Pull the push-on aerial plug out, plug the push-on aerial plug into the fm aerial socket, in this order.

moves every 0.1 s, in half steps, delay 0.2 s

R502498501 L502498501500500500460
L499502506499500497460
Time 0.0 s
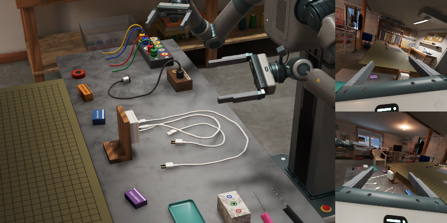C531 R493705758475507404403501526128e549762866 L532696626401507486485459590128e669738629

L493508512498500492460
L479522525494500485460
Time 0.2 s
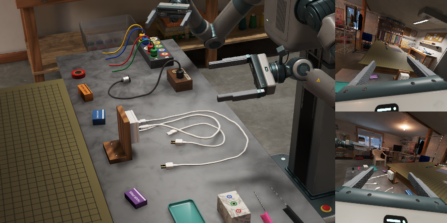C531 R493705758475507404403501526128e549762866 L532696626401508486484459590088e669738628

L465536538494500478460
L452550551493502476483e431482464
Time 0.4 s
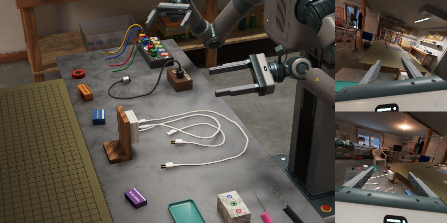C531 R493705758475507404403501526128e549762866 L530698628402511486483461590048e667737627

L444560561492502473500e411490467
L438568567492502473500e394500476
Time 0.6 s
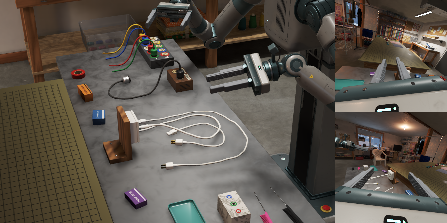C531 R493705758475507404403501526128e549762866 L526702632403518486480464591031e661735623

R503498504 L437568568490500472500e381510485
L437570568491500470500e370522500
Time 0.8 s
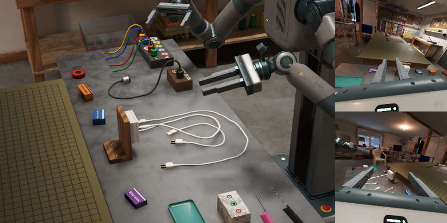C531 R493705758475507404403501526128e549762866 L520709637405526486478468592031e652735621

L436568567491502470500e367528514
L436570567493502471500e367530525
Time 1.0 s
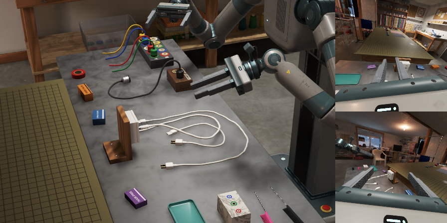C531 R493705758475507404403501526128e549762866 L514715643407534484475473593031e641737621

L436570567493502471500e372532534
L436570567493502471500e374530543
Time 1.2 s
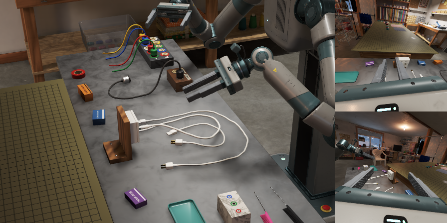C531 R493705758475507404403501526128e549762866 L508722649411542484473478594031e629740623

L435570565492502473500e377526549
L436570563492502473500e384522553
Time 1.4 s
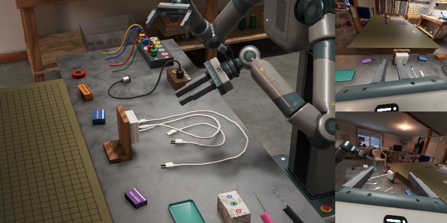C531 R493705758475507404403501526128e549762866 L502728655415549483471483594031e617743627

R502498501 L435572560492502473500e392516555
L442566552493502471500e401508551
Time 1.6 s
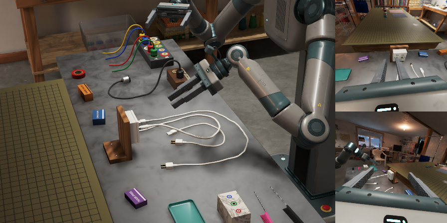C531 R493705758475507404403501526128e549762866 L496735661419556482471488595031e607745631

L451558539492500473500e413500546
L465544526493500476500
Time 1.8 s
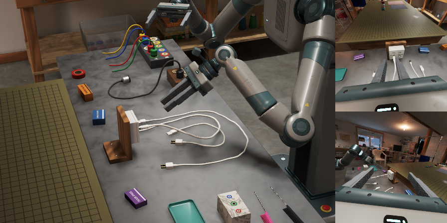C531 R493705758475507404403501526128e549762866 L490742666424562481470493595031e598746636

L477530513494500483500
L488516505497502489500
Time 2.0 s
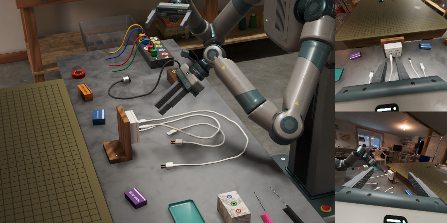C531 R493705758475507404403501526128e549762866 L486746668430568479469498595031e591746640

hold
hold
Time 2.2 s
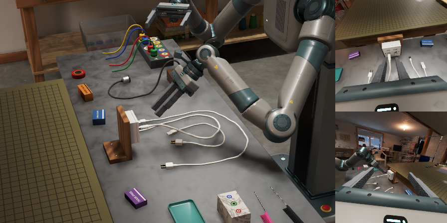C531 R493705758475507404403501526128e549762866 L485749669432570478470500595031e588745641

hold
hold
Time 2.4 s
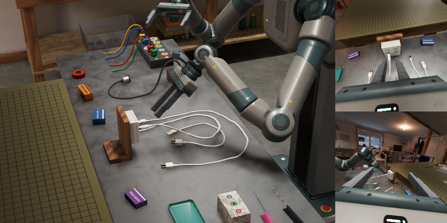C531 R493705758475507404403501526128e549762866 L484749669433571479470500595031e588745641

hold
L503496499
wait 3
L497506496
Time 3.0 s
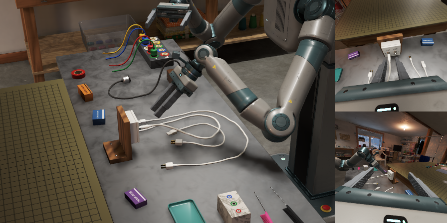C531 R493705758475507404403501526128e549762866 L485748669433571479470500595031e588745640

L491514491
L484526487502498501500
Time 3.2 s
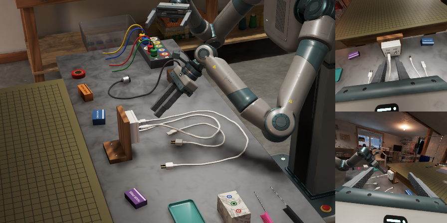C531 R493705758475507404403501526128e549762866 L484749669433571479470500595031e588745640

L477534483
L474540481
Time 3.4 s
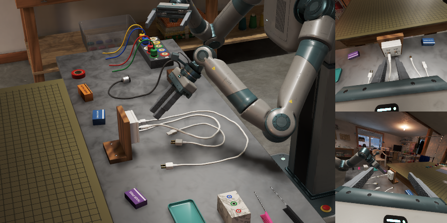C531 R493705758475507404403501526128e549762866 L483751668433571479470500595031e589746640

L473540483
L474536486
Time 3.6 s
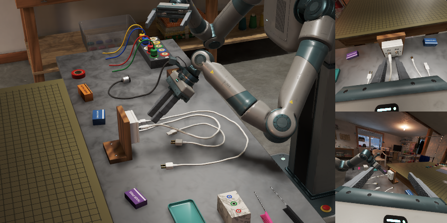C531 R493705758475507404403501526128e549762866 L480755666433571479469500595031e589746641

L476530489
L482520492e498510512
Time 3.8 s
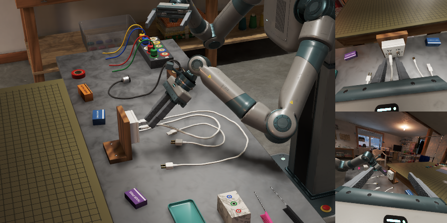C531 R493705758475507404403501526128e549762866 L478758664433571479469500595031e590747641

L489512494499498502500e498508512
L495504497
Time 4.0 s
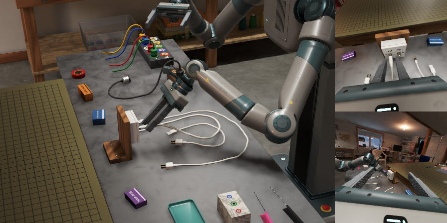C531 R493705758475507404403501526128e549762866 L476761664433571479469500595031e590747642

hold
L500500500500500500500
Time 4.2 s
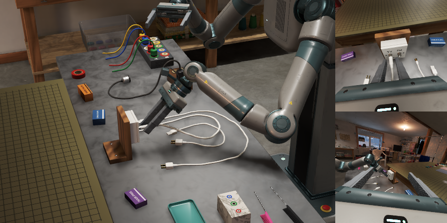C531 R493705758475507404403501526128e549762866 L475762663433571478469500595031e590748643

hold
L502498501
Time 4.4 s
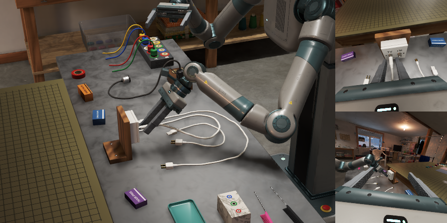C531 R493705758475507404403501526128e549762866 L475762663433571478469500595031e590748643

L503496499500500500469
hold
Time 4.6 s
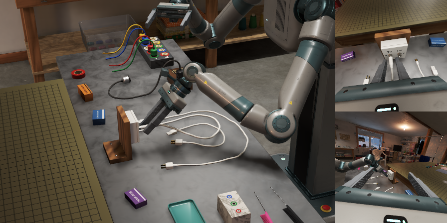C531 R493705758475507404403501526128e549762866 L475762663433571478469500595031e589748643

L503498499
hold
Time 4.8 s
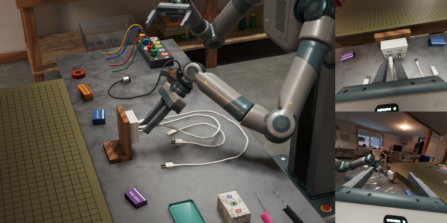C531 R493705758475507404403501526128e549762866 L475762663433571478469500595012e589748643

hold
hold
L506498501
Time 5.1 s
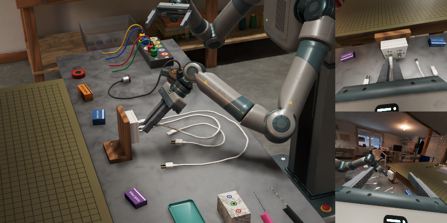C531 R493705758475507404403501526128e549762866 L475762663433571478469500595012e590748643

L512498502
L523498508
L536496513
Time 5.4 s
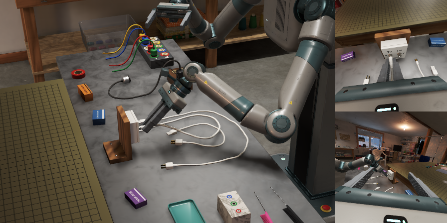C531 R493705758475507404403501526128e549762866 L475762663432570478469500595012e590748643

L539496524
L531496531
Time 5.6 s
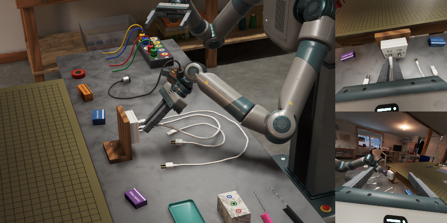C531 R493705758475507404403501526128e549762866 L477762664433570478469500595011e591748642

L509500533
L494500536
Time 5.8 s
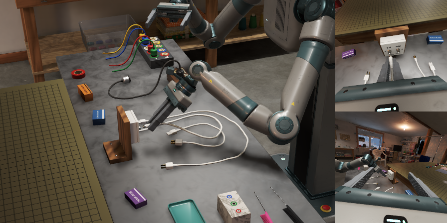C531 R494705758475507404403501525128e549762866 L481761667433571478469500595012e592749642

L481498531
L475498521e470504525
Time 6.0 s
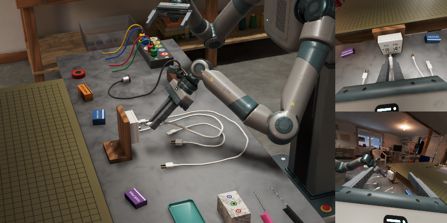C531 R493705758475507404403501526128e549762866 L480762670433571478469500595014e591750644

L478498511
L485498503
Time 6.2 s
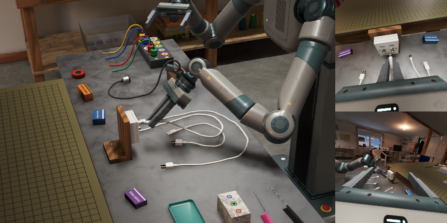C531 R493705758475507404403501526128e549762866 L478762672433571478469500595011e588750646

L493496501
hold
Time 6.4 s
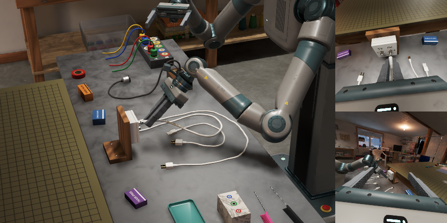C531 R493705758475507404403501526128e549762866 L476762672433571478469500595012e587750647

L500498500
hold
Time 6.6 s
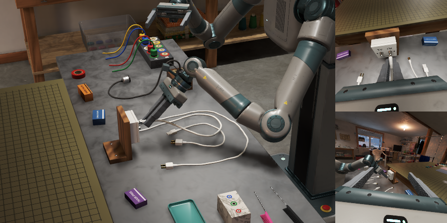C531 R493705758475507404403501526128e549762866 L475762672433571478469500595012e586750647

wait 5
L498498499
L496498498
L492498498
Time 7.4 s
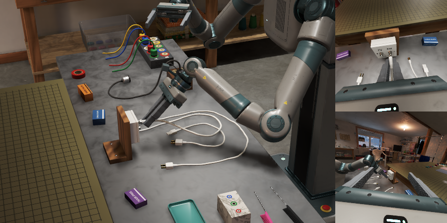C531 R493705758475507404403501526128e549762866 L475762672433571478469500595012e586750647

L490498497
L489498496
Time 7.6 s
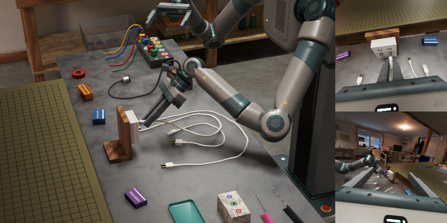C531 R493705758475507404403501526128e549762866 L475762672433571478469500595012e586750648

L487498495
L483498493
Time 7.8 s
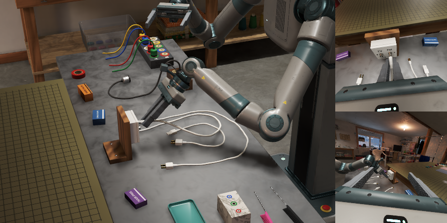C531 R493705758475507404403501526128e549762866 L474762672433571478469500595012e585750648

L480498491
L475498491
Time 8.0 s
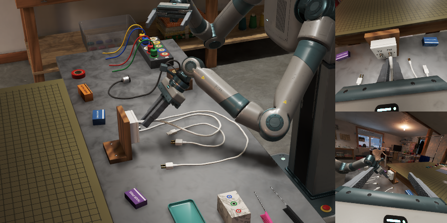C531 R494705758475507404403501525128e549762866 L474762672433571478469500595012e585749648

L498500499500500500500
L496500498499500502500
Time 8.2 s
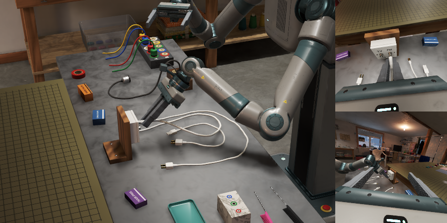C531 R494704758475507404403501525128e549762866 L474762672434572478469500595012e585749648

hold
L496496500
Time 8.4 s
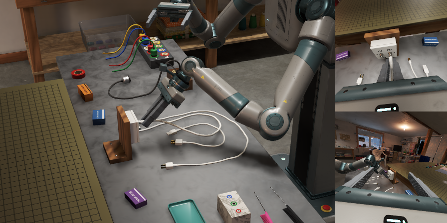C531 R493705758475507404403501526128e549762866 L474762672434572478469500595012e585749647

L502496501
hold
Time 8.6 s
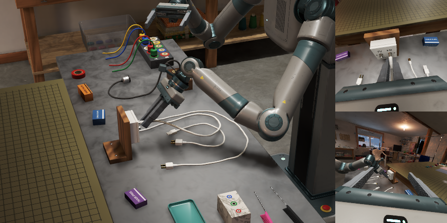C531 R493705758475507404403501526128e549762866 L473762672434572478469500595012e585749647

R502498501 L500496500501500503500
R502498501 L496494498
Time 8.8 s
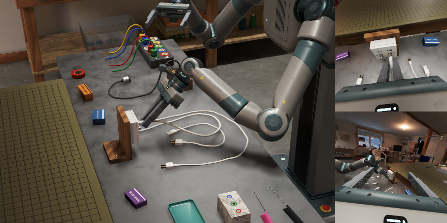C531 R493705758475507404403501526128e549762866 L473762672434572478469500595012e585749647

L492494498
L489494496
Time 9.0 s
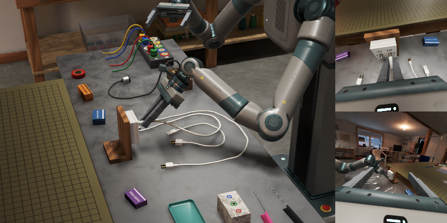C531 R493705758475507404403501526128e549762866 L473762672433571478469500595012e585749647

L485494494
L482494492
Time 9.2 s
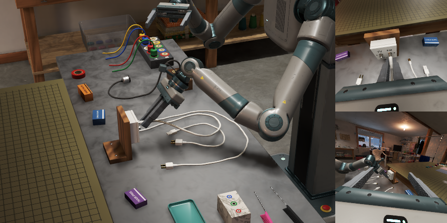C531 R493705758475507404403501525128e549762866 L473762672434572478469500595012e584749647

L480494491
L482496492
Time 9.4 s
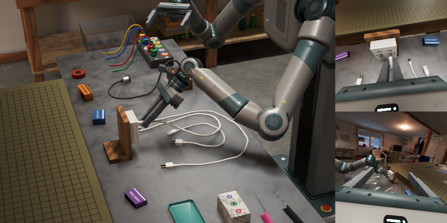C531 R494705758475507404403501525128e549762866 L473762672434572478469500595012e584749648

L483496493
hold
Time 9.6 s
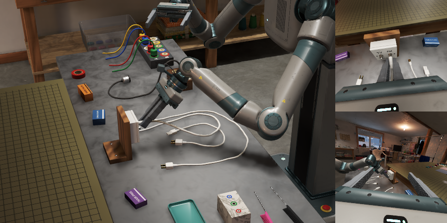C531 R493705758475507404403501525128e549762866 L472762671434572479469500595012e583748648

R500500500
hold
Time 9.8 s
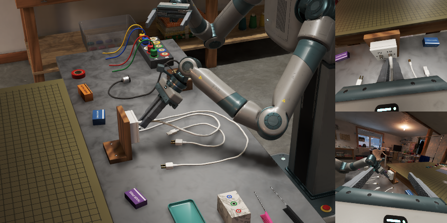C531 R493705758475507404403501526128e549762866 L472762671434572479469500595012e583748648

hold
L493496496
L503496499
L506496501
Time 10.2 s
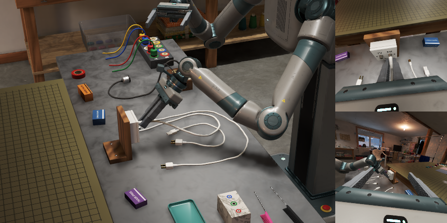C531 R493705758475507404403501526128e549762866 L472762671434572479469500595012e583748648

hold
hold
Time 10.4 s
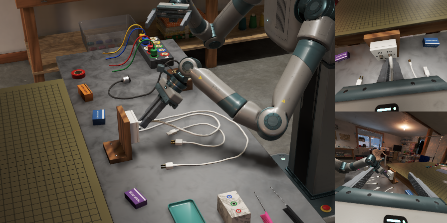C531 R493705758475507404403501526128e549762866 L472762671434572479469500595012e584748647

L504496502
L506496501
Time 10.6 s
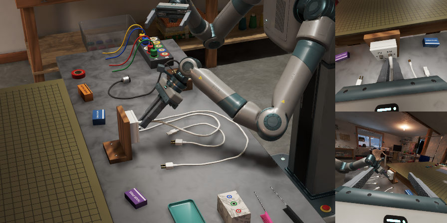C531 R493705758475507404403501526128e549762867 L472762671434572478469500595012e584748647

L503498499500500500500
hold
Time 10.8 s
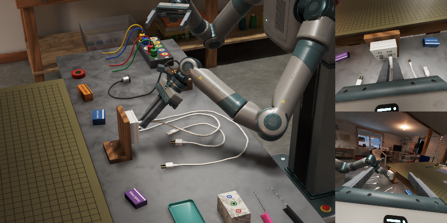C531 R493705758475507404403501526128e549762867 L472762671434572478469500595012e584748647

L502498501
hold
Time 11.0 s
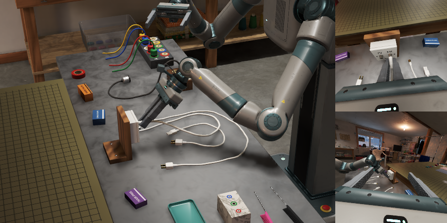C531 R493705759475507404403501526128e549762867 L472762671434572479469500595012e584748647

hold
L503498499
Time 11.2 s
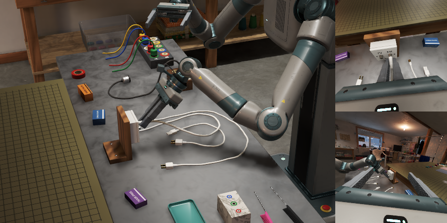C531 R493705758475507404403501525128e549762867 L472762671434572479469500595012e584748647

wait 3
L503498499500500500519
hold
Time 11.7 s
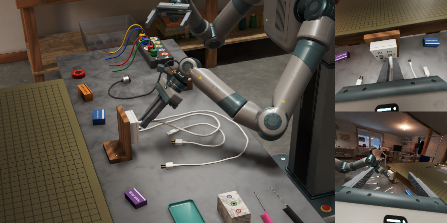C531 R493705758475507404403501526128e549762867 L472762671434572479469500595012e584748647

hold
hold
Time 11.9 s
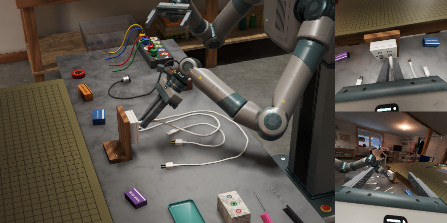C531 R493705758475507404403501526128e549762867 L472762671434572479469500595031e584748647

L506492501499500502500
L518482505500500504500
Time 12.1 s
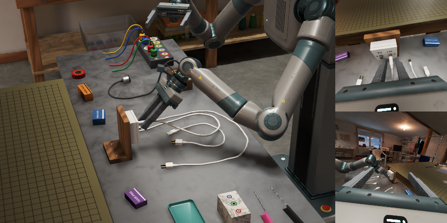C531 R493705758475507404403501526128e549762867 L472762671434572479469500595031e584748647

L536464513500500504500
L558440518
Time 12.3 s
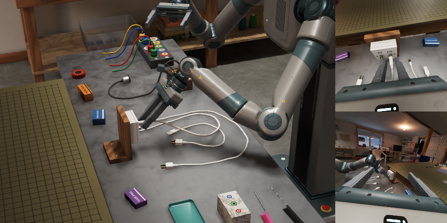C531 R493705758475507404403501526128e549762867 L473761672434572479469500595031e584748647

L573420524
L581412526e492486489
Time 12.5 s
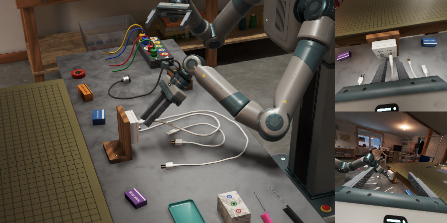C531 R493705758475507404403501525128e549762867 L478757673433571479469499595031e585748645

L576420524e487486495
L558442518
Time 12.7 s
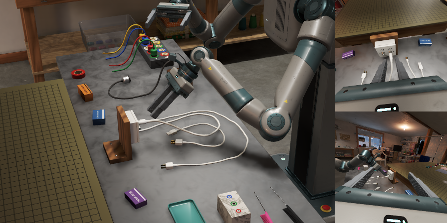C531 R493705758475507404403501525128e549762867 L485749676432570479469499595031e585746644

L537462511
hold
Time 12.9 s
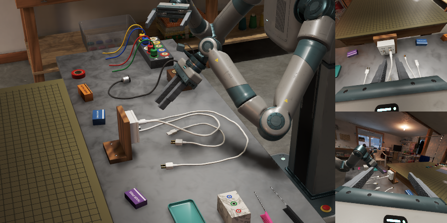C531 R493705759475507404403501525128e549762867 L491743677432570479469499595031e584745644

L508492502
hold
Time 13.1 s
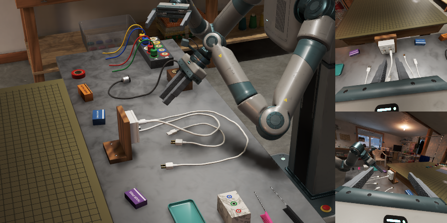C531 R493705758475507404403501526128e549762867 L493741678433571479469499595031e584745643

hold
hold
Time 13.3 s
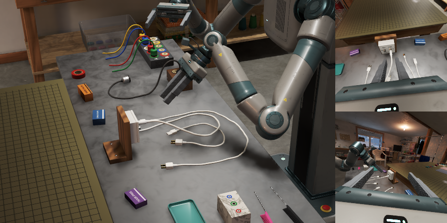C531 R493705758475507404403501526128e549762867 L493741678433571479469499595031e584745643

hold
hold
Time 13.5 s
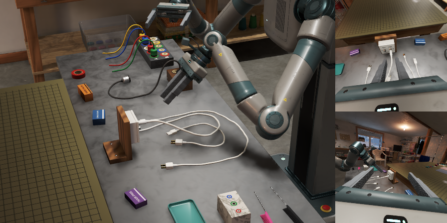C531 R493705758475507404403501526128e549762867 L493740678433571479469499595031e583745643

hold
hold
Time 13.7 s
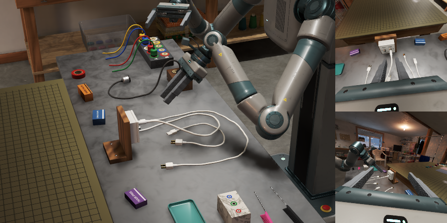C531 R493705758475507404403501526128e549762867 L493740678433571479469499595031e583745643

hold
hold
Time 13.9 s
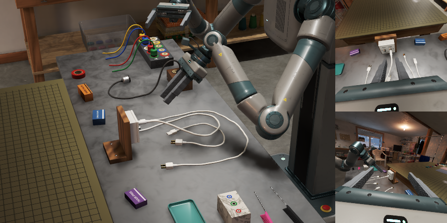C531 R493705758475507404403501526128e549762867 L493741678433571478469499595031e583745643

done
